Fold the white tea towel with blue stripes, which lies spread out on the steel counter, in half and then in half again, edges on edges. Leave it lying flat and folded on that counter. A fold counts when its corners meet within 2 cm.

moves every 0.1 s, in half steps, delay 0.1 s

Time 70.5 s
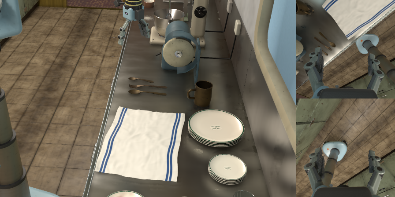C533 R379697447500600500426500433104e329666503 L487657596501600500426500433104e455614668

hold
R500504500 L500504500
R500518500e500518500 L500518500e500518500
R499538502e500536500 L498536499e499534502
R499550502e498548501 L498550499e499544502
R500550500e498546501 L500550500e499544502
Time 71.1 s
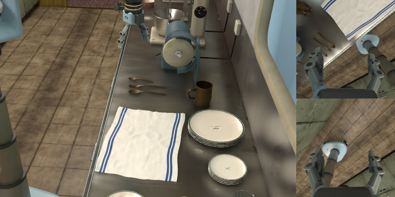C533 R379703447500600501426500433104e329669503 L486662596501600500426500433104e455618668

R498546499e500544500 L499546502e500542500
R498538499e500542500 L499536502e502540501
R500522500e503536497 L500524500e502530501
hold
hold
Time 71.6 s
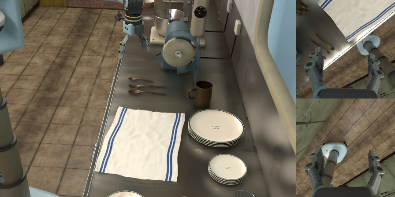C533 R379712447500600500426500433104e329680503 L487672596501600500426500433104e455628668

hold
R498502501
L498500499
L497504489499498498494
L491516466493492494500
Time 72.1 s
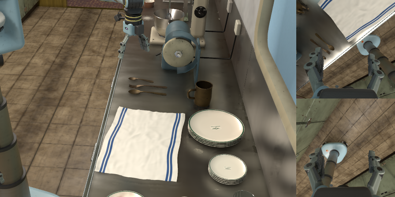C533 R379712447500600500426500433104e329681503 L487672596501600500426500433104e455629668

L484532433484486489483
L477548402478478483500
L472556381473474480483
L470558373471474479500
L472560375474474482485
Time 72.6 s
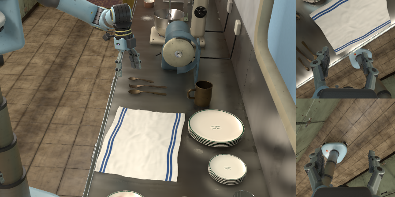C533 R379712447500600500426500433104e329681503 L482682574515597483438496421076e450657653

L472564380482474491500
L473566384490476497488
L474566390501478498500
L478568398510480503491
L478572402521480512500
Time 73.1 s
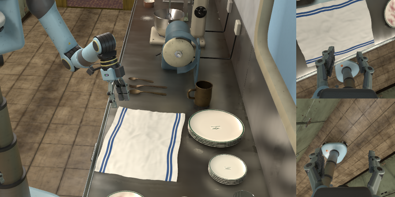C533 R379712447500600500426500433104e329681503 L475698544525594478457490410056e424687614

L480574405526482524493
L481574407524484532500
L483572414518484530495
L485570423510484522500
L483568429503486511500
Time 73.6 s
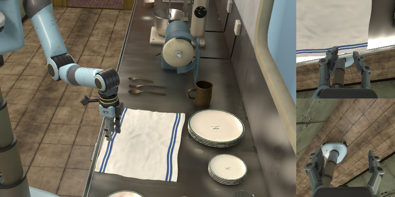C533 R379712447500600500426500433104e329681503 L471717519504600500473501404040e417680580

L485566435499490504500
L488560447498492501500
L492548462498494499500
L496532478498496499497
hold
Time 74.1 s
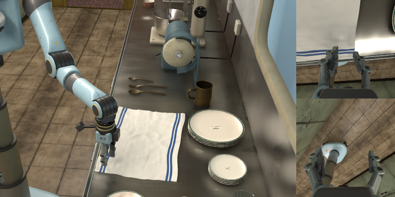C533 R379712447500600500426500433104e329681503 L467732505500600501480501402040e419670568

hold
L501500502
hold
hold
hold
L501516502
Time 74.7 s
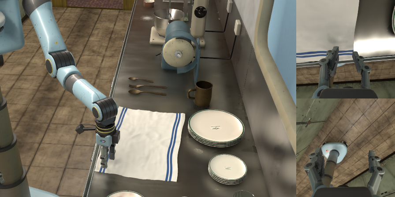C533 R379712447500600500426500433104e329681503 L468733504500600500481500402037e420670568

L501534504
L501542504
L501536502
L499528502
L499518502
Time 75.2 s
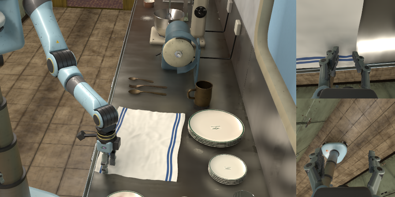C533 R379712447500600500426500433104e329681503 L468740504500600500480500402037e421669567

L499520504
hold
hold
hold
L498514506499500502490
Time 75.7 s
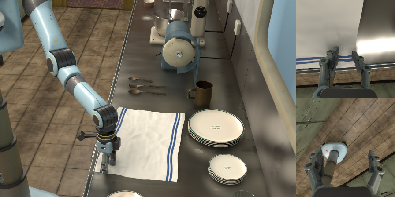C533 R378712447500600500426500433104e329681503 L468740504501600500481500402037e421668567

L498508508499500502490
L497506510501500502490
L498508508500500500490
L498508508500500500490
L497508510502500501490
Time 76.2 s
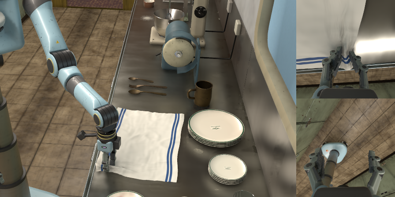C533 R379712447500600500426500433104e329681503 L468740505501600500481500402018e421669568

L500508508501500502491
L499504510501500502494
L501492519
L503476532500500500500
L505458539
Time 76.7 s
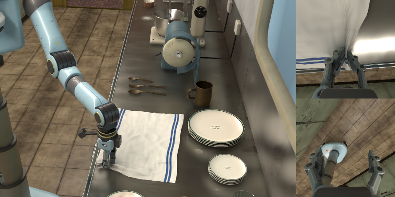C533 R379712447500600500426500433104e329681503 L469739508500600500481500402004e420671570

L506452545
L507450548
L508450550
L508448550502498501500
L508448552500498500500
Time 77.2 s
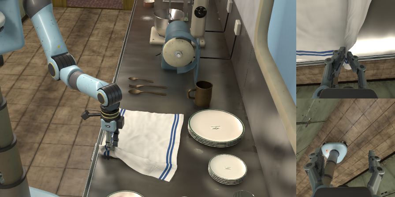C533 R379712447500600501426500433104e329681503 L471727520501600500481500402004e418679579

L508448552495498496500
L508448552490498493500
L509448555481496493500
L509448557476496495500
L509446561473498499500
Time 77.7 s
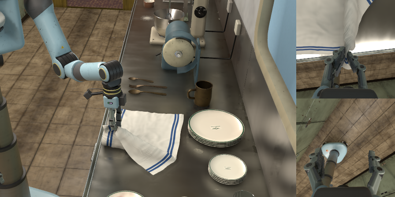C533 R379712447500600501426500433104e329681503 L473713534506599489483490402004e419684593

L511444564476498503500
L513442564481498509500
L511444564486498513500
L507452554493498510500
L505464541495500509500
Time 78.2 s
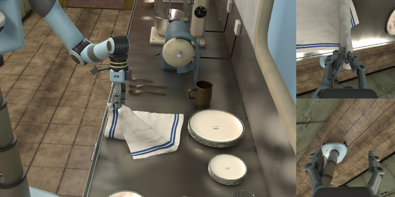C533 R379712447500600500426500433104e329681503 L476700550501596472486473405004e432682621

L502480521
L502492507499500502500
L500498500
hold
hold
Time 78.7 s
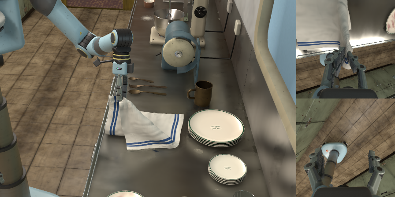C533 R379712447500600500426500433104e329681503 L476696553499596471487471405004e438678629

hold
hold
hold
hold
hold
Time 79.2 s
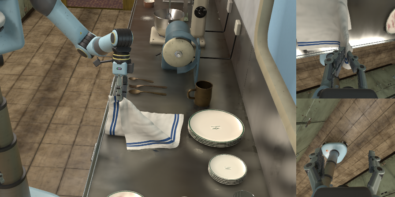C533 R379712447500600500426500433104e329681503 L476696553498596471487471405004e437678629

L498506506501498496500
L499514512504498495500
L497530524510498503500
L500542535513500514500
L502550542515500513500
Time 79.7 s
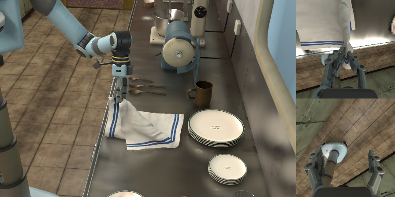C533 R379712447500600500426500433104e329681503 L476701557498597476488476404004e436679630

L505550547518500503500
L503550549519500493500
L501550546520498487500
L503550547520498489500
L505550547520500495500
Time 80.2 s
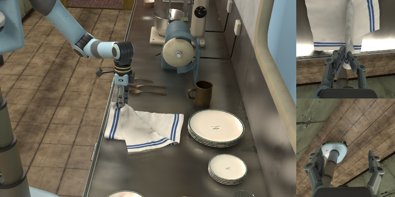C533 R379712447500600500426500433104e329681503 L477714568500600491489491401004e433681634

L507550548515500500500
L507546548508500500500
L505544547
L505542547500500500500
L506542543
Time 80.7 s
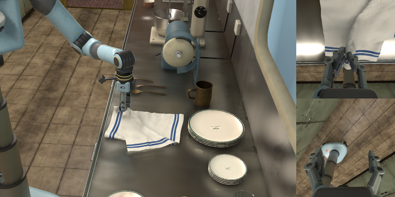C533 R379712447500600500426500433104e329681503 L479727581500600500488500401004e429681641

L505538539
L503530532
L501520525
L500510513
hold
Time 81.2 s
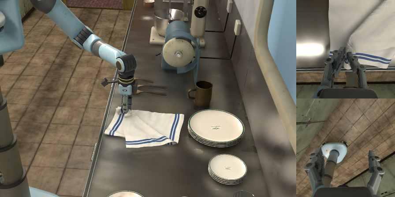C533 R379712447500600500426500433104e329681503 L480735589500600500488500401004e428678649

hold
hold
L499500502
L499500504500500500510
L500500506
L502498509500500500524
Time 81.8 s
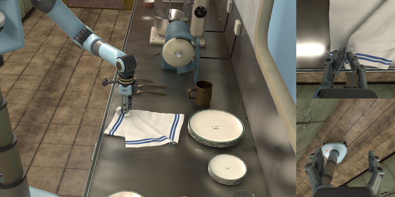C533 R379712447500600500426500433104e329681503 L480736589500600500488500401007e428678650

L500498513
L501498519500500500518
L503498526
L505494533500500500510
L504488537
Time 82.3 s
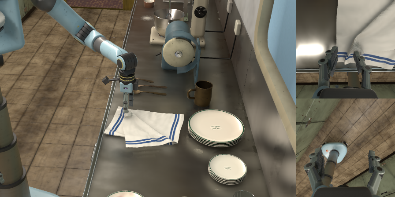C533 R379712447500600500426500433104e329681503 L481735594500600500488500401044e429675654

L503476532
L502460523
L503448497500510500500
L507444462500532500500
L510452430499550502497
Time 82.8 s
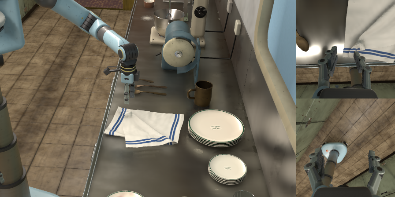C533 R379712447500600500426500433104e329681503 L482726598500600500483500401044e434666663

L511464412499558502497
L511478405500560500500
L511486403500560500500
L510494401500560500500
L511502397500562500500
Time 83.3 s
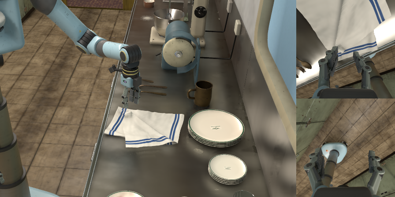C533 R379712447500600500426500433104e329681503 L485719576500600500436500423041e435678638

L512512395500560500497
L514522396500556500500
L513534404499548498500
L510542415499538498500
L506544435499526498500
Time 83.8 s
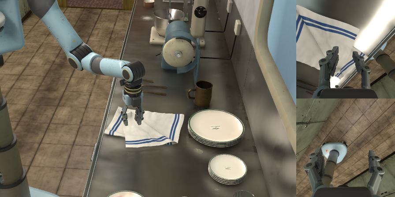C533 R379712447500600500426500433104e329681503 L488724549499600501407499462038e432681606

L506536458499516498500
L504524478499508498500
hold
hold
hold
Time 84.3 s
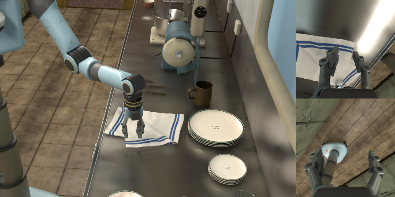C533 R379712447500600500426500433104e329681503 L489730541500600500404500473038e431679595

hold
L498512506500506500500
L497526512500512500500
L496534515500514500500
L494534513500512500500
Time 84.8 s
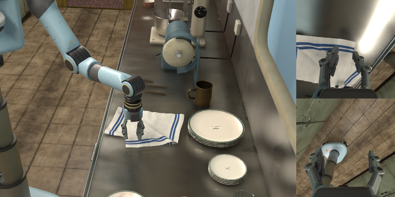C533 R379712447500600500426500433104e329681503 L489734542500600500403500478038e431679596

L495530509500508500500
L496526505500504500500
L499520504
L499514502
hold
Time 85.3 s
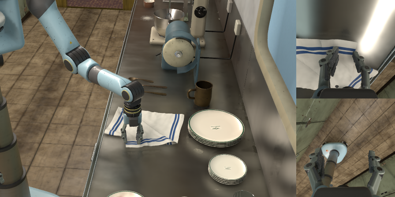C533 R379712447500600500426500433104e329681503 L489740544500600500402500483038e430681598

hold
hold
L499508502499500502490
L501506502499500502490
L501506502499500502490
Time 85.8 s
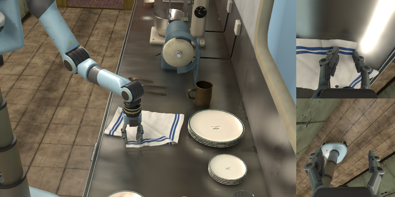C533 R379712447500600500426500433104e329681503 L489740544501600500401501483033e430681598

L501506502499500502490
L501506502499500502490
L504506501499500502490
L504506501499500502491
L503502503499500502494
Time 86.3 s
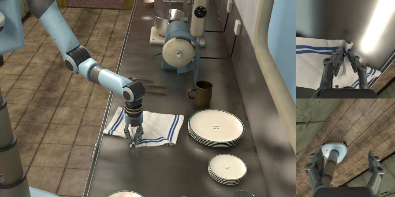C533 R379712447500600500426500433104e329681503 L490740544501600500401501483009e431680597

L509488511502496501500
L519472520502492501495
L531456528502484499500
L534450533504474499500
L532452532504468499500
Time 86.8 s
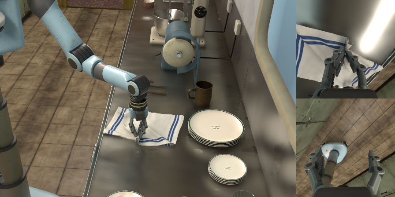C533 R379712447500600500426500433104e329681503 L495734549501600502403501475003e434679599

L531458530503466497500
L528464527503464497500
L524468524503464497500
L523470521502464499500
L521474521503464497500
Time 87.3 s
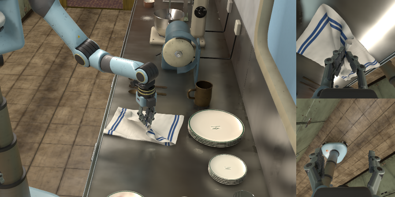C533 R379712447500600500426500433104e329681503 L503724556502600505416504446003e440675603

L521476521503464497500
L521476521503464497500
L519476520503466497500
L517478520503466497500
L518478518503464497500
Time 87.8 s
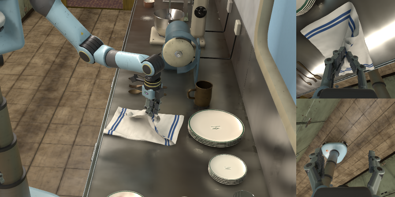C533 R379712447500600500426500433104e329681503 L508718561502600508437508422003e444672605

L518478518501464496500
L518480518501464496500
L516482517501466496500
L513484512501472496500
L508488509501480496500
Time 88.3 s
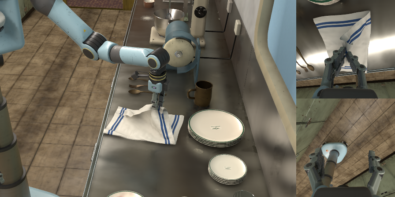C533 R379712447500600500426500433104e329681503 L513713565503600509465510407003e447669606

L505494506502488499500
hold
L500498500500500500500
hold
hold
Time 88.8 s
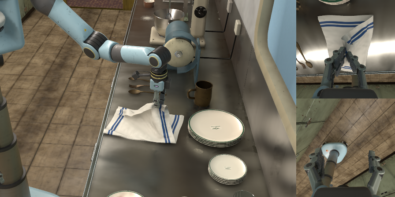C533 R379712447500600500426500433104e329681503 L514712566503599510472511405003e448668606

hold
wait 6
L508510507
L516522515504502499500
L528534525507504498500
L537544530510504495500
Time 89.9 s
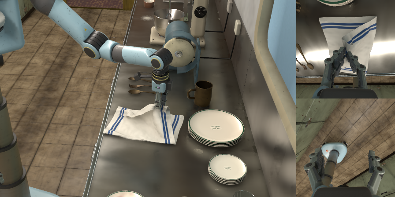C533 R379712447500600500426500433104e329681503 L516715568503599512471513405003e449667606

L543546531512502493500
L545546530512502493500
L542544529507502490500
L538542528498502485500
L535538529492502483500
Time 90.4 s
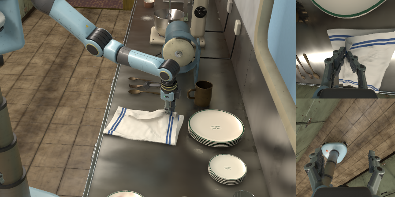C533 R379712447500600500426500433104e329681503 L527728575509598520470522407003e452662601

L533536528492502483500
L526530524501500484500
L519522514506500487500
L509512505505500491500
hold
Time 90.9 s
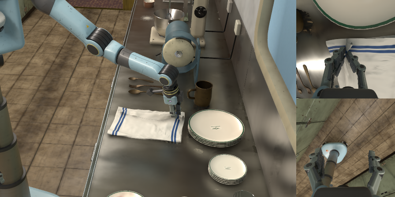C533 R379712447500600500426500433104e329681503 L535735581521596519472524407003e452663604

hold
hold
hold
hold
L498484501
L495468503
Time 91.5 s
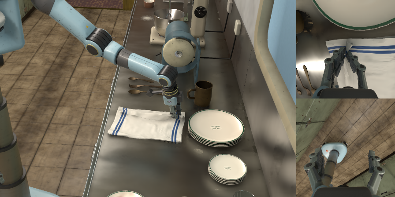C533 R379712447500600500426500433104e329681503 L535736581523596519472525407003e452663604

L495460511
L497466518
L500496521
L503524520
L502538513
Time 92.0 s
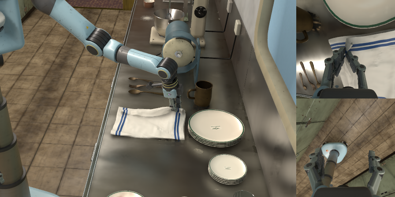C533 R379712447500600500426500433104e329681503 L534729584523596519472525407003e451666610

L503530505
L499518502
hold
hold
hold
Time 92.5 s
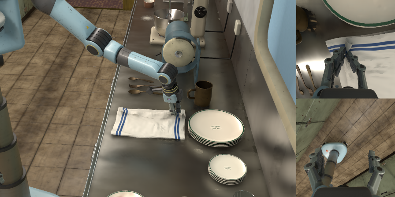C533 R379712447500600500426500433104e329681503 L534736585522596519472525407003e451665609

hold
L501496504500500500512
L502494509500500500528
L503494518
L505496526500500500524
L506496537
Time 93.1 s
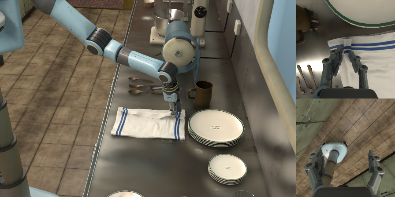C533 R379712447500600500426500433104e329681503 L535735587523596519472525407024e451665610

L508494544
L508488546
L506480543
L503462534
L496448522
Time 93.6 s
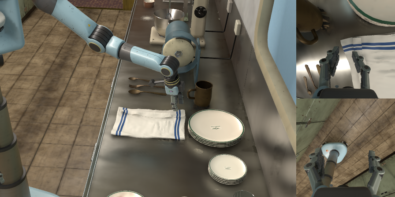C533 R379712447500600500426500433104e329681503 L537733598523596519472525407036e452665619

L463444504502498501500
L429452488501496502500
L406462481500492506500
L400472479502488509500
L395484480502482513500
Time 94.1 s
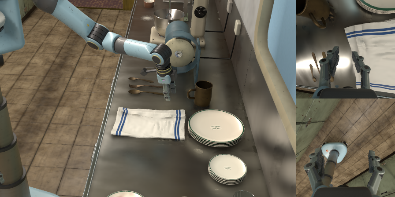C533 R379712447500600500426500433104e329681503 L525720598521596520474525407036e447669632

L393494480502480513500
L397506483497480510500
L398516485493480504500
L405526489494484505500
L414534489498488506500
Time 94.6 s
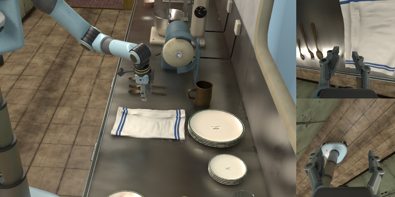C533 R379712447500600501426500433104e329681503 L498719594511597521488522403036e438675640

L434534491500492506500
L456528493
L480514498
L494506500
hold
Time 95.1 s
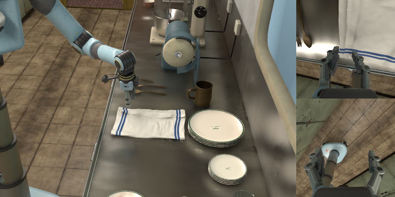C533 R379712447500600500426500433104e329681503 L483726592507598521493521403036e429681642

hold
L501518502494498507512
L504540507489498509515
L504554509490498507500
L502554509493500504500
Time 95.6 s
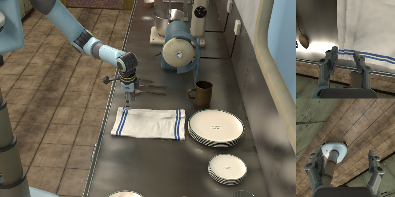C533 R379712447500600500426500433104e329681503 L484731593503598517493518402049e430680643

L500534515
L501512525
L502500536
L503498540
L502496542
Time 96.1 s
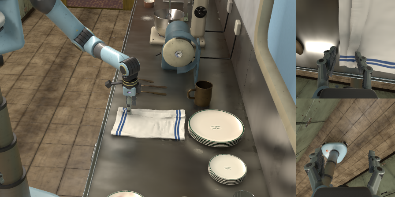C533 R379712447500600500426500433104e329681503 L485738598501599514492514401051e429679648

L504494543
L504494545
L503492547
L503474538
L503456526
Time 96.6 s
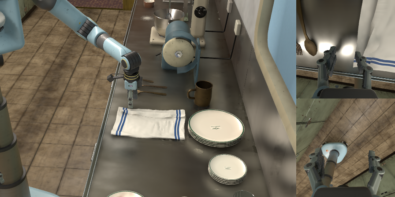C533 R379712447500600500426500433104e329681503 L485737609501599514492514401051e432670660

L502448509
L499454498500498500500
L499472496
hold
L499498502
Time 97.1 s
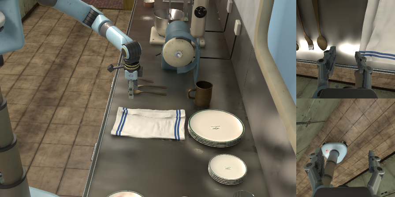C533 R379712447500600500426500433104e329681503 L486727612502599514493514401051e437660667

hold
L499500498
L490500478500498500500
L479500458500496500500
L468504439500494500500
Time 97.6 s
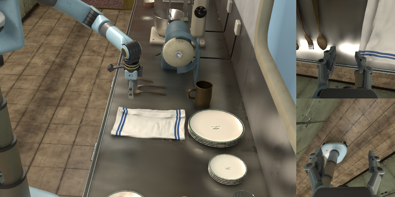C533 R379712447500600500426500433104e329681503 L485727611501599514494514401051e436662666

L464512431500492500500
L468526439500492500500
L475540455
L486546477
L494542492
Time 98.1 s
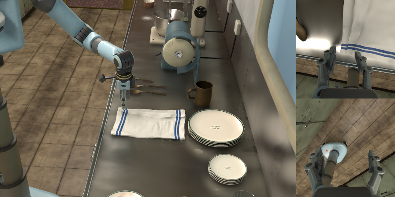C533 R379712447500600500426500433104e329681503 L477732596500599514499514401051e428678651

L498532499
L498524499
hold
hold
L499500502
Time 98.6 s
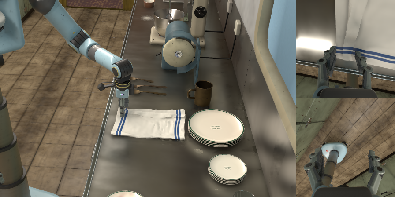C533 R379712447500600500426500433104e329681503 L477739595500599514499514401051e424682647

hold
L499500502
L500498508
L501496517
L501496525
L500498529
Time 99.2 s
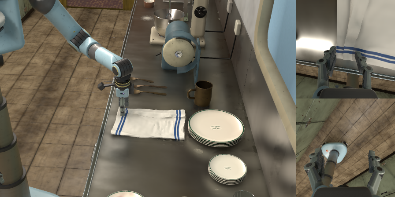C533 R379712447500600500426500433104e329681503 L477739596501599514499514401051e425681649

L501498532
L501498534
L501498534
L500498535
L500496535
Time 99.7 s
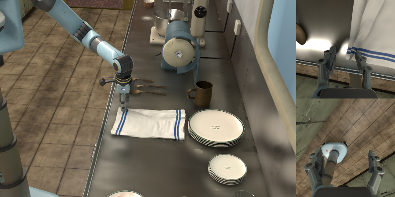C533 R379712447500600500426500433104e329681503 L477739604500599514499514401051e427675658

L498496535
L500498529
L500498523
L500498515
hold
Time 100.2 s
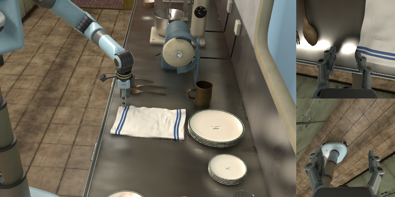C533 R379712447500600500426500433104e329681503 L477739612500599514499514401051e429668667

hold
hold
hold
hold
L500482492501492498500
L500464479499482498497
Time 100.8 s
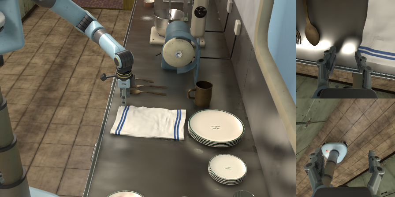C533 R379712447500600500426500433104e329681503 L477738613500599514499514401051e429667667

L501458461497462495500
L500466448494444492496
L500478442494434492500
L499486446493432494500
L499494448493432494500
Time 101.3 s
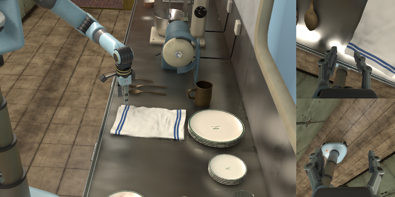C533 R379712447500600500426500433104e329681503 L477730603500599510536510407046e431670662

L500498448493432494496
L500500448493432494500
L500502448493432496500
L500504450495432496500
L500504450495434496497
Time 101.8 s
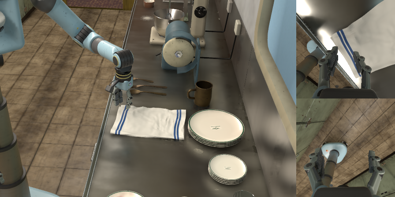C533 R379712447500600500426500433104e329681503 L477730589500600504584502445042e429678650

L500504458494446498500
L500504471496462499500
L500502485498480499500
hold
hold
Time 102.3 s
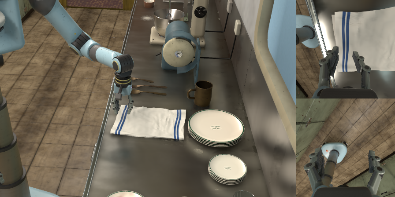C533 R379712447500600500426500433104e329681503 L477731580500600500599500485039e427682641

hold
hold
L496516501500498500500
L492532500
L490542499500498500500
L492538498
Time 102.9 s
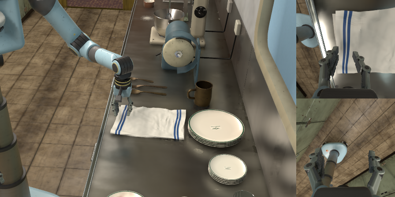C533 R379712447500600500426500433104e329681503 L477734580500600500599500486039e425683641

L496530499
L498518499
L499508502
L499502502
hold
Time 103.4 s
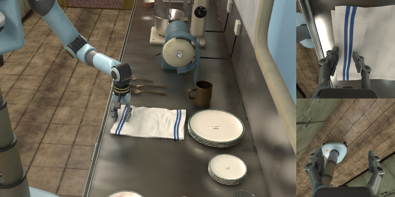C533 R379712447500600500426500433104e329681503 L476740580500600500599500486039e423685639

hold
L502504501500498500490
L504506501500498500490
L506506502500500500490
L504506501500500500490
L504506501502500501490
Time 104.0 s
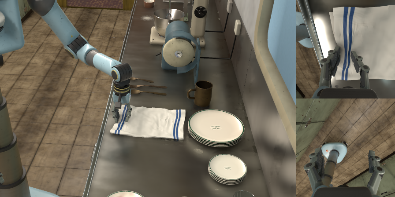C533 R379712447500600500426500433104e329681503 L477740579501600500599499487029e423685639

L504506501502500501490
L504506501499500502490
L504502501499500502492
L508482502500500500494
L513458500
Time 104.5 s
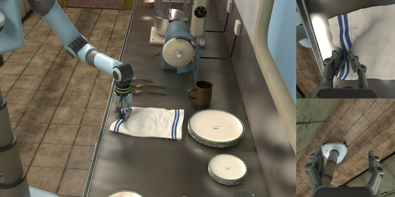C533 R379712447500600500426500433104e329681503 L478740579500600500599500487009e424685638

L515438498500498500500
L518428497499496502500
L520422497500494500500
L521418498500494500490
L521418498497492497500
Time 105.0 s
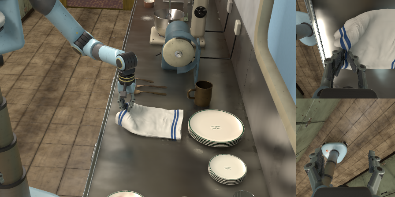C533 R379712447500600500426500433104e329681503 L482725579501600500599499489005e431680640

L523420498493492494500
L519432499493492494500
L515448500495494496500
L508472500
hold
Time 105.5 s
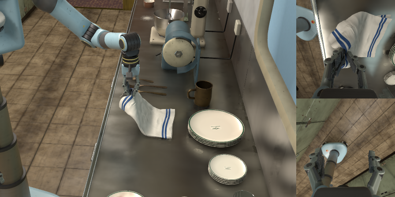C533 R379712447500600500426500433104e329681503 L487707579504600495600495496004e440672644

hold
L498500499
hold
hold
hold
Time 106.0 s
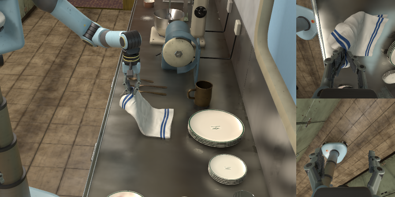C533 R379712447500600500426500433104e329681503 L487706579504600495600495496004e441672644

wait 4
L510510501
L520522502501500502500
L535534502503500503500
L546542501505500504500
L548548501505500504500
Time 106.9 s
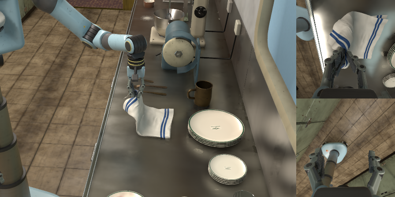C533 R379712447500600500426500433104e329681503 L492711579502600497600498496004e441673641

L548550501506502502500
L548550499
L549548497
L549546497500500500500
L547546497
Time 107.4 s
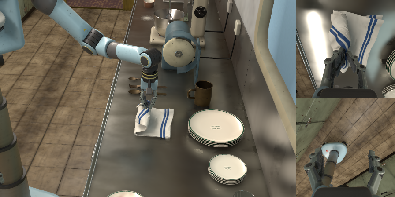C533 R379712447500600500426500433104e329681503 L505724578500600500600500495004e443674629

L545544496
L540540497
L532530499
L523520498
L513510500
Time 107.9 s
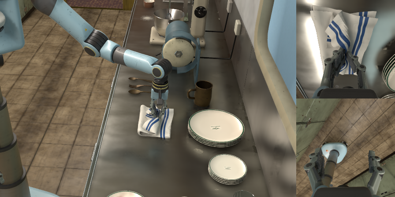C533 R379712447500600500426500433104e329681503 L516735577499600500600501495004e447671618

hold
hold
hold
hold
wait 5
L486486498
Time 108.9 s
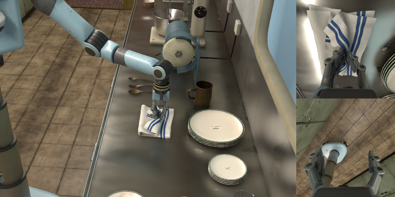C533 R379712447500600500426500433104e329681503 L517735577500600500600500495004e448670616

L470472497
L452456499
L440444497
L434436498
L430436496
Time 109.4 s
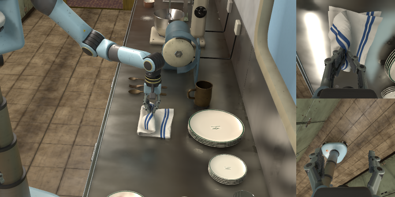C533 R379712447500600500426500433104e329681503 L506725577501600500600499495004e443674624

L430436496
L442446498
L487484496
L532528497
L556550495
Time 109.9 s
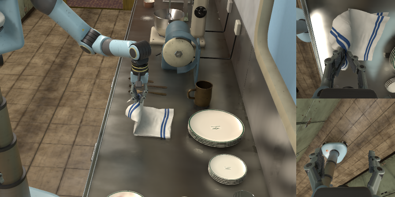C533 R378712447500600500426500433104e329681503 L495715576500600500600500495004e441675632

L556554495
L551550496
L547548495
L545546496
R500500500 L542542498
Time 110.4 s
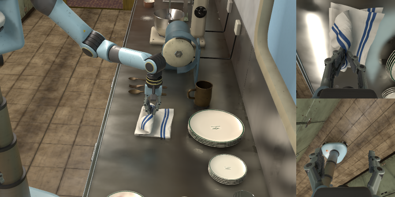C533 R379712447500600500426500433104e329681503 L509729575499600500600501495004e444673621

L534534497
L525524499
L513512500
hold
L500500500
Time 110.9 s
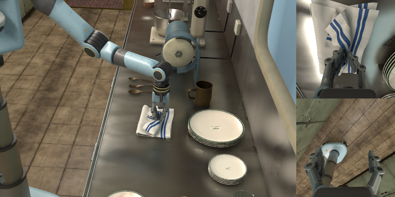C533 R379712447500600500426500433104e329681503 L516735574500600500600500495004e448670613

hold
hold
L487486502
L472470504
L452454509
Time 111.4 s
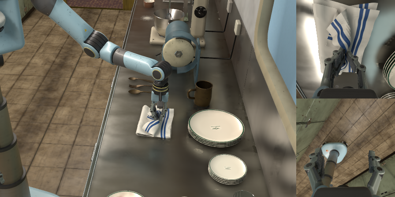C533 R379712447500600500426500433104e329681503 L515734574500600500600500495004e447670614

L438442511
L434438512
L432436512
L433436510
L441444510
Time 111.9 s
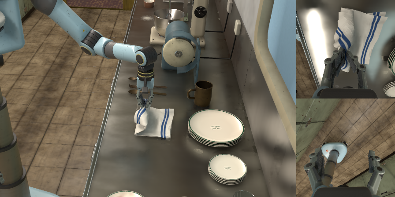C533 R379712447500600501426500433104e329681503 L499719577501600500600499495004e441675629

L484484506
L531526501
L556550495
L558552494
L552550494
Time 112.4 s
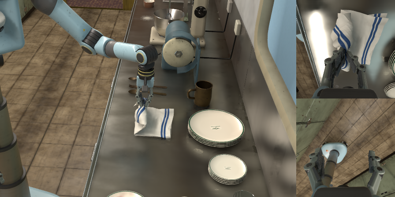C533 R379712447500600500426500433104e329681503 L501721577499600500600501495004e442674630

L549548497
L547546497
L544542498
L534534497
L525524499
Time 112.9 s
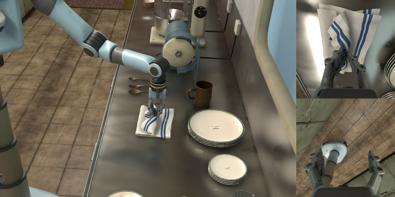C533 R379712447500600500426500433104e329681503 L513733576499600500600501495004e446672619

L513510500
L504502499
hold
hold
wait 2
L504498501500500500512
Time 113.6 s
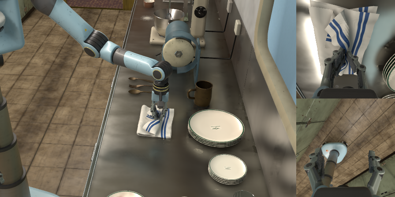C533 R379712447500600500426500433104e329681503 L516736576500600500600500495004e447670615

L508500502500500500528
L512500501
L516502501500500500532
L528500498
L536500498499500498500
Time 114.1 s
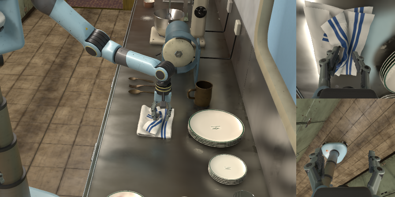C533 R379712447500600500426500433104e329681503 L519736576500600500600500495043e449668613

L538494499493500494500
L535486500491500489500
L531470501492498491500
L525458501
L515452498
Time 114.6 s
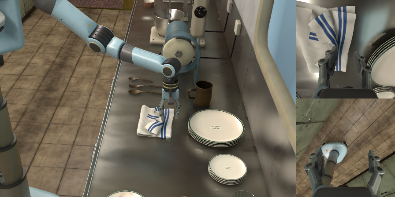C533 R379712447500600500426500433104e329681503 L528732576505600495600495496044e453663610

L507456498
L502474501
L499490502
hold
hold
L476502497502500501490
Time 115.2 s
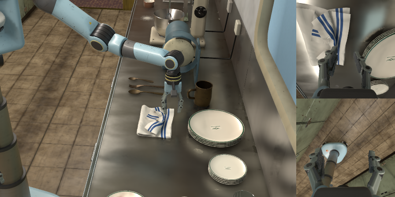C533 R379712447500600500426500433104e329681503 L530725575505600495600495496044e455661611

L450502494503502503474
L424506490505502506500
L410508488507500506476
L403514489507500506500
L408520488505500506491
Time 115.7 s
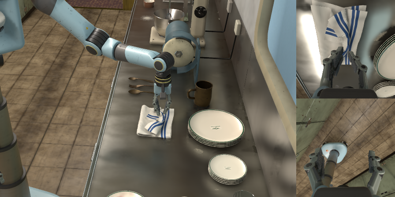C533 R379712447500600500426500433104e329681503 L516726573502600498600497495009e447670617

L428536491
L454550495
L485552496
L511540497
L529520494
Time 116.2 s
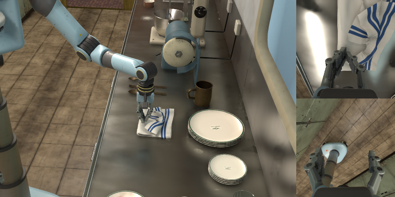C533 R379712447500600500426500433104e329681503 L501736572500600500600500495000e438678621

L535506494
L540500493
L542498493
L544498492
L546496492
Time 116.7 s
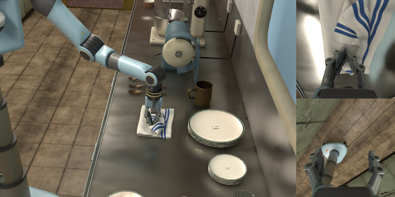C533 R379712447500600500426500433104e329681503 L510739570500600500600501495000e444673612

L546494492497500497500
L544490492495500494500
L542482493494500492500
L537470494492500491500
L528454496
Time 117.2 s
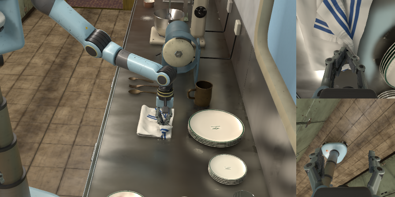C533 R379712447500600500426500433104e329681503 L522737567502600497600498495000e451664604

L515444498499504498500
L484452504504526501500
L455470510507552504500
L435486515507566504500
L431496515505570504500
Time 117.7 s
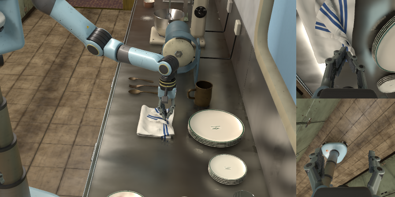C533 R379712447500600500426500433104e329681503 L522726568503600497597496477000e451666609

L429506517505570504500
L429512515503568505500
L440516514501556504500
L455514510501542502500
L476510505499524502500
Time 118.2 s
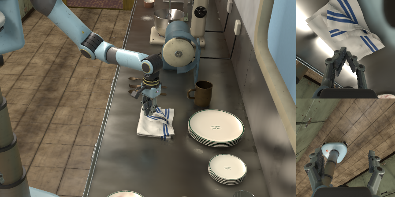C533 R379712447500600500426500433104e329681503 L505727572501600500569499427000e442675621

L489504501
hold
hold
L507510490
L516524482
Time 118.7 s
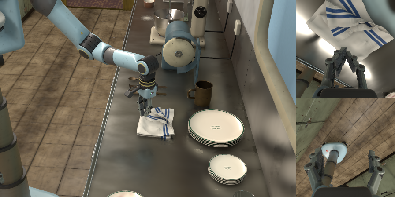C533 R379712447500600500426500433104e329681503 L502728572500600500561500420000e440677623

L517540478
L512546487
L510538503
L513524520
L516510532
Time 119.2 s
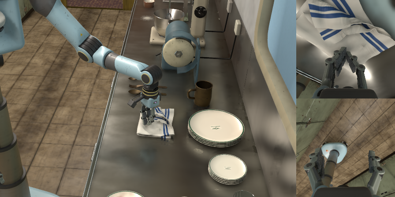C533 R379712447500600500426500433104e329681503 L506737569500600500561500421000e441676615

L519504537
L522500540
L526498541
L528498539
L531498538
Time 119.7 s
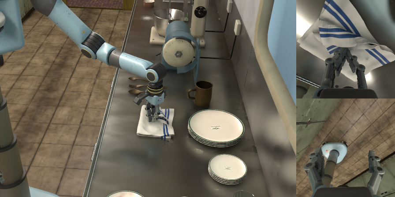C533 R379712447500600500426500433104e329681503 L511739578500600500561500420000e444674620

L531498538
L533496539
L533496539
L535496537
L537498538
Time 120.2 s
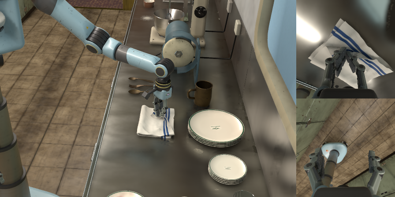C533 R379712447500600500426500433104e329681503 L520738588500600500561500420000e449669622

L537494536
L534482535
L531470530
L522454523
L513440514501500498515
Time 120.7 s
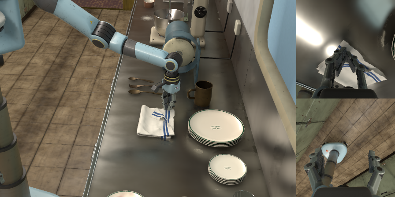C533 R379712447500600500426500433104e329681503 L529735597500600500560500420000e455662621

L494436500
L476440489500500500530
L461446478
L455450476499500502525
L449456475
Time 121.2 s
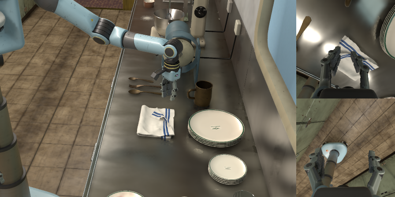C533 R379712447500600500426500433104e329681503 L526720596501600500560499420030e454662630

L447462474501498502525
L443466473
L441468473499500502523
L439470472
L437472471498500499525
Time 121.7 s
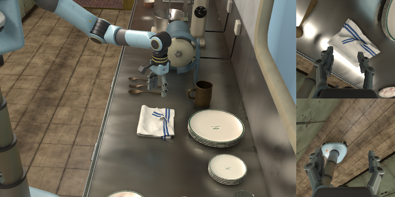C533 R379712447500600500426500433104e329681503 L513710590501600500561500421067e450665637

L436472469497500497500
L436470471493500496517
L445476476493500496500
L459484484494500498500
L478492489496500499500
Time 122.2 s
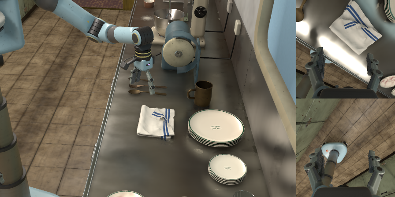C533 R379712447500600500426500433104e329681503 L497703583505600497561495421100e446667644

hold
hold
hold
L502504501500488500497
L508510502502472501492
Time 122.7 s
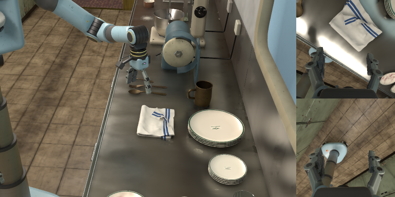C533 R379712447500600500426500433104e329681503 L494702582505600495561493421100e445667645

L513518504502454499500
L517522507503442497492
L517526507504438495500
L517524507504436493493
L519524507504436493500
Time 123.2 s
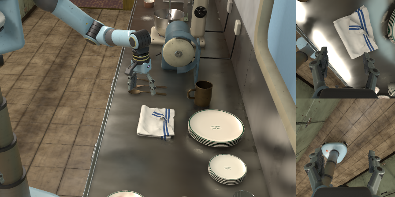C533 R379712447500600500426500433104e329681503 L498707583508600499587493452086e444670642

L519524507502436492494
L519524507502436492500
L517524507503436490493
L517526507501438490500
L519528507501438488493
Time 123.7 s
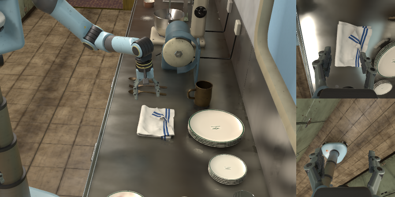C533 R379712447500600500426500433104e329681503 L503713584512599507599488508069e442673636

L519528507505438489500
L519528506510440495495
L517528505520448504500
L514530502524458511500
L508540502510476509500
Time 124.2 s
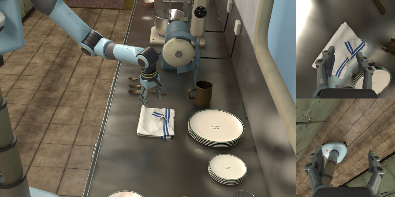C533 R379712447500600500426500433104e329681503 L508721586510597521580480556057e442675625

L505552504491492504500
L502558507487500500500
L500554506492502500497
L500540500
L501528498
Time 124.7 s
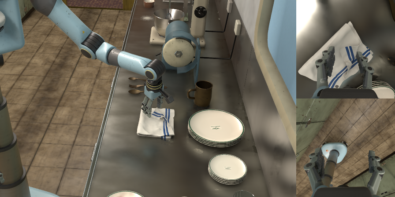C533 R379712447500600500426500433104e329681503 L510734587502598521575484565056e443674619

hold
L499504502
hold
hold
hold
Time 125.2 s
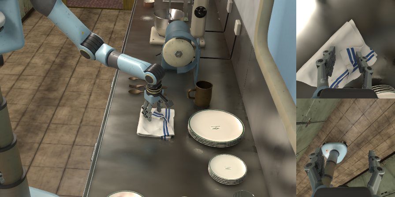C533 R379712447500600500426500433104e329681503 L510738587503598520575485564054e442675619

hold
L502498509501500498500
L506498516499500496500
L512500524493500494500
L517502526492500493493
L522498523499502489500
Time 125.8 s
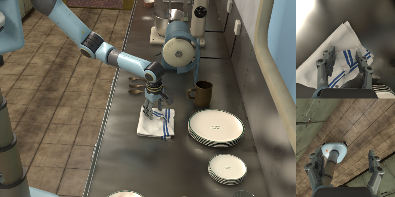C533 R379712447500600500426500433104e329681503 L512738590506598518574484565054e442675622

L524496517506502487490
L527496516502500486500
L530498517493500488496
L536498521492502491497
L539498524495502496495
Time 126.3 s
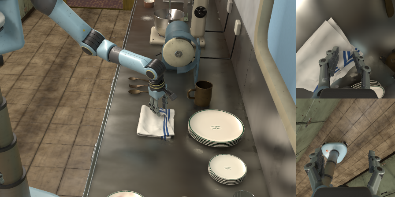C533 R379712447500600500426500433104e329681503 L519738595516597516573477565039e443674627

L543498523
L543498523500500500488
L541496524
L539490524
L530472519
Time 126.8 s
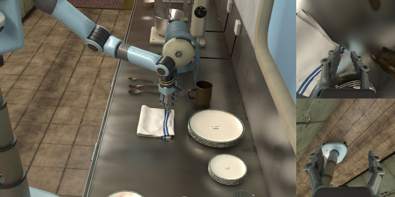C533 R379712447500600500426500433104e329681503 L531737601516598515573478564028e449669625

L515452513501500498508
L503434505
L494426498499500502524
L484426491496504507500
L475434486490510512526
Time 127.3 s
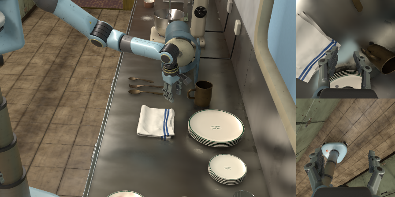C533 R379712447500600500426500433104e329681503 L533723603516598515573478564048e452665629

L465444484489520516500
L459452482491528518524
L456460479493534517500
L457466477492536512520
L455474475493536510500
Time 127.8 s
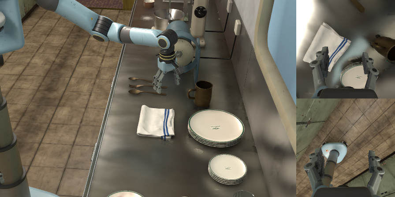C533 R379712447500600500426500433104e329681503 L523710598506600505588492547084e453662636

L457480477495536511512
L466484480495530509500
L475490486496522507500
L485496494497512503500
L494498498
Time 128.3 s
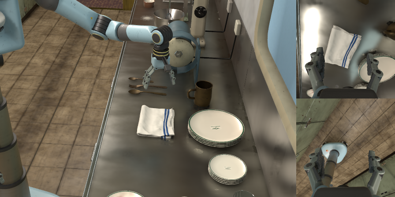C533 R379712447500600500426500433104e329681503 L515706593500600500597499523100e452662640

L498498499
hold
L499500498500502500500
L491498495500514500500
L484496491500526500500
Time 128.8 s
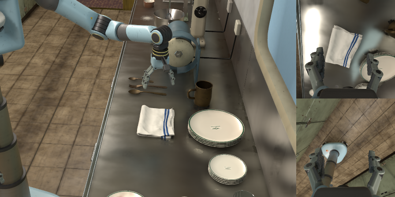C533 R379712447500600500426500433104e329681503 L514706593500600500598500521100e451662640

L473496486500544500500
L464496479499556502500
L461496476499562502500
L461494476500564500500
L461494478500564500500
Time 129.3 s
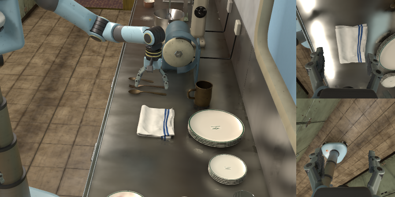C533 R379712447500600500426500433104e329681503 L506704588500600500597500476100e449664641

L461494478498562499500
L462492479495562496500
L464488479492558491500
L470488483493548494500
L477494487497534497500
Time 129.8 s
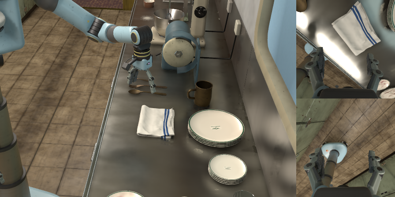C533 R379712447500600500426500433104e329681503 L496702583505600496570494429100e446667644

L488498492498520499500
hold
hold
hold
L513510504502510501495
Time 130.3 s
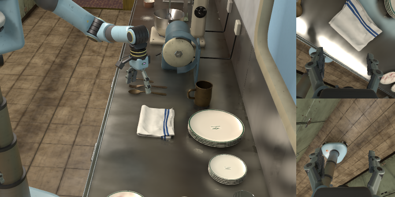C533 R379712447500600500426500433104e329681503 L494702582505600495560493420100e445667646

L529522508504524501484
L545538511504538501500
L556548514504548501484
L564552516504554501500
L566554517504554501485
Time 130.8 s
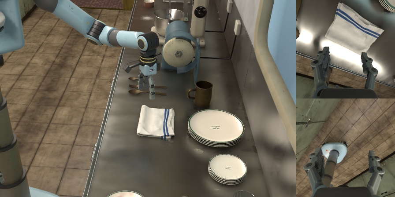C533 R379712447500600500426500433104e329681503 L505710584502600497534496406074e446668640

L566558517504552501500
L566562517504550501493
L561566518504538499500
L556570516502524499500
L541568510501512498500
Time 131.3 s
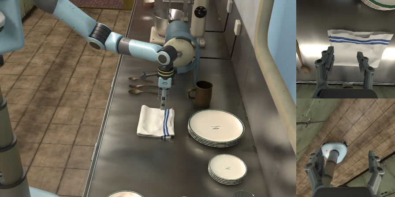C533 R379712447500600500426500433104e329681503 L522727588499600500494500400060e451666626

L527558506502504494500
L518542503502500486500
L512528503500498477500
L508518502
L506514502498500491500
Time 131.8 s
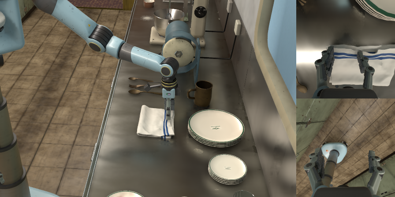C533 R379712447500600500426500433104e329681503 L528739589508600500491501400060e452666619

L506506500499500496500
L502500501499500496500
L502494501501500498500
L504486501499500502500
L502476501500500506500
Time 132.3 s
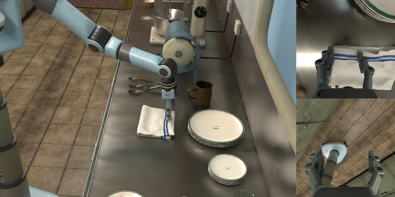C533 R379712447500600500426500433104e329681503 L529739589511599500490501400060e450667620

L498468501500500508500
L494462500500500513500
L494458500499500516500
L494454500500500513500
L493456502
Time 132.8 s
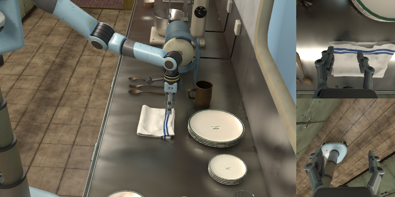C533 R379712447500600500426500433104e329681503 L528730589501600500490500400061e454663619

L493472502
hold
hold
hold
L491482504500500500505
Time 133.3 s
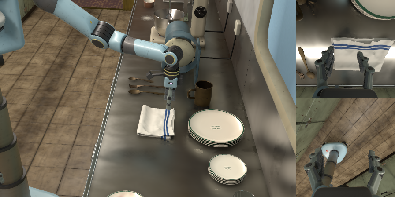C533 R379712447500600500426500433104e329681503 L527726589500600500490500400060e454662621

L476464512500500500515
L452450522
L430446527500500500518
L414448531
L407452533499500502512
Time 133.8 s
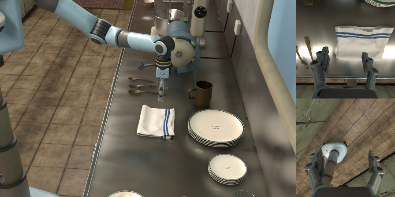C533 R379712447500600501426500433104e329681503 L516715594501600501491501400084e450665635

L403458534499500502500
L400462536499500502511
L398464535502500507500
L401464534507500510505
L420470525507500510500
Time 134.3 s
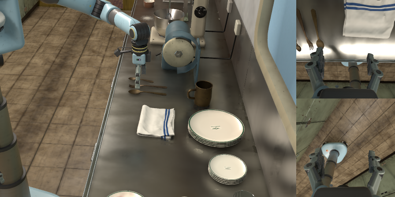C533 R379712447500600500426500433104e329681503 L491705603500600502491502400103e447649666

L445480517504500507500
L471490508
L489496503501500504500
hold
hold
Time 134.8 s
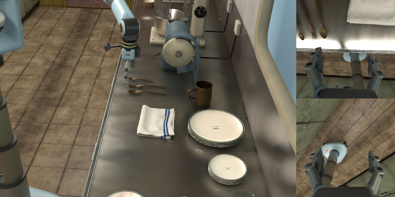C533 R379712447500600500426500433104e329681503 L481702606496600506491505401104e450628674

L511504499500486500493
L524510495501470498477
L543518489499454496500
L556524487499440496468
L563528485502434494500
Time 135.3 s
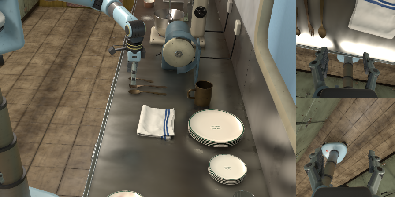C533 R379712447500600500426500433104e329681503 L487705605496600504515505401079e448641671

L565530484502432494478
L565530484500432494500
L568532487500432494474
L570534487500432494500
L573538486500432494475
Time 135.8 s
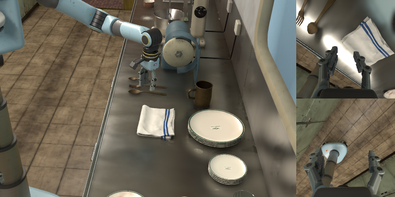C533 R379712447500600500426500433104e329681503 L505712600497600502569503428037e447660654

L577540487502432494500
L581544488502434494480
L581548488500442494500
L576550491500450494489
L556542495501464496500
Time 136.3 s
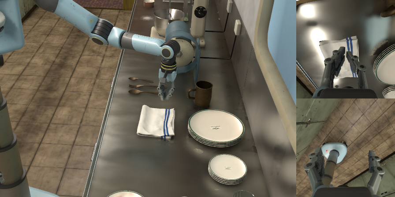C533 R379712447500600500426500433104e329681503 L525724597499600500597501476003e452663631

L536528498501478496500
L518512501
hold
hold
hold
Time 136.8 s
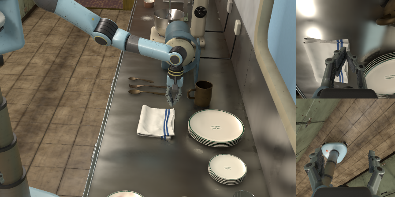C533 R379712447500600500426500433104e329681503 L532729596500600500599500490000e457658620

hold
L500500500
L502504501497500497500
L504512501492500491500
L506520502493500490500
L504528501498500491500
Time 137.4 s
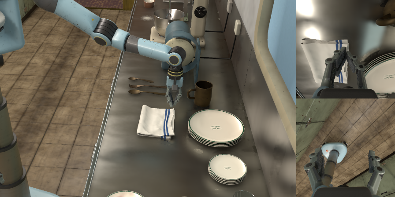C533 R379712447500600500426500433104e329681503 L533730596503600498599497489000e456660622

L504530499504500493500
L504530499507500492500
L504526499507500490500
L502520501510498488500
L500514500509498490500
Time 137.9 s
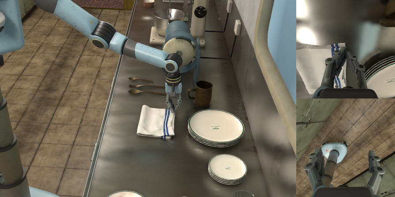C533 R379712447500600500426500433104e329681503 L534738596511599500599490489000e454662620

L501510498
L502508501499500498500
L499504502492502500500
L499498502491502504500
L499492502496500507500
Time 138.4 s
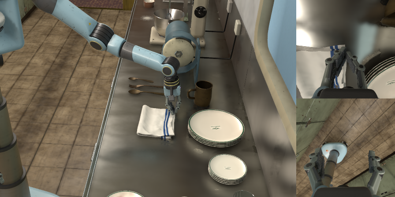C533 R379712447500600500426500433104e329681503 L534740595515599501598485490000e453664621

L500480500500500508510
L499468498500500506509
L496460499496500507523
L496462501491500510500
L496464501493500510530
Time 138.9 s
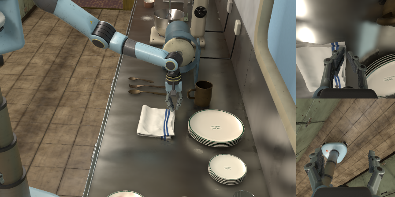C533 R379712447500600500426500433104e329681503 L534734595509600499599491490010e455662621

L495466496499500510500
L493470496506500508517
L493474496507500506500
L494484498505500506500
L498492501503500503500
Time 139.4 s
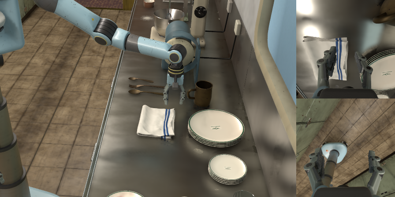C533 R379712447500600500426500433104e329681503 L533726595502600499599498490050e457659621

hold
hold
hold
L492486500500500500506
L479472500500502500517
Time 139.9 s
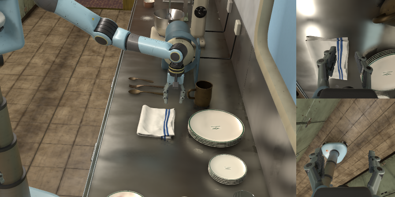C533 R379712447500600500426500433104e329681503 L532725595500600500599500490050e457658620

L460454501500508500500
L441444502500514500522
L423442501500520500500
L412446502499524502516
L406452502499526504500
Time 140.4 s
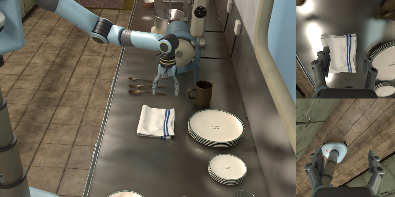C533 R379712447500600501426500433104e329681503 L521714595502600501598498481079e452663636

L402456501499530504515
L398460500499532502500
L398464500499532502509
L415472500499528504500
L435480500499520504500
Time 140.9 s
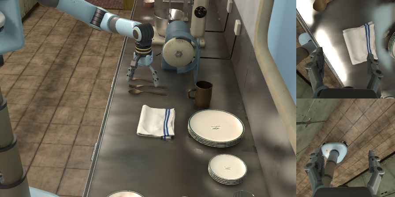C533 R379712447500600501426500433104e329681503 L495703595502600500590498456104e447657658

L465488500499512504500
hold
hold
L500500500
hold
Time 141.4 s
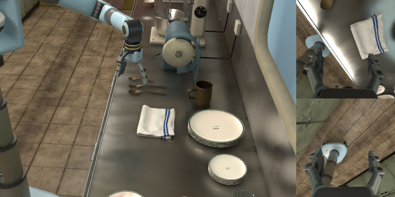C533 R379712447500600500426500433104e329681503 L486700595501600500585499447104e447651664

hold
hold
hold
hold
hold
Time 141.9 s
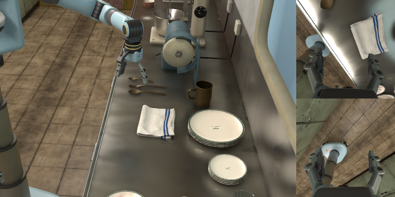C533 R379712447500600500426500433104e329681503 L486700595500600500585500447104e447651664

hold
hold
hold
hold
hold
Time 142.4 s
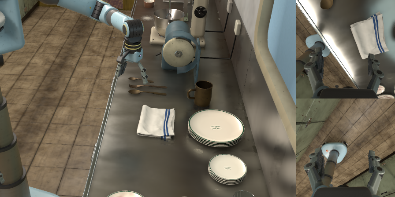C533 R379712447500600500426500433104e329681503 L486700595500600500585500447104e447651664

done
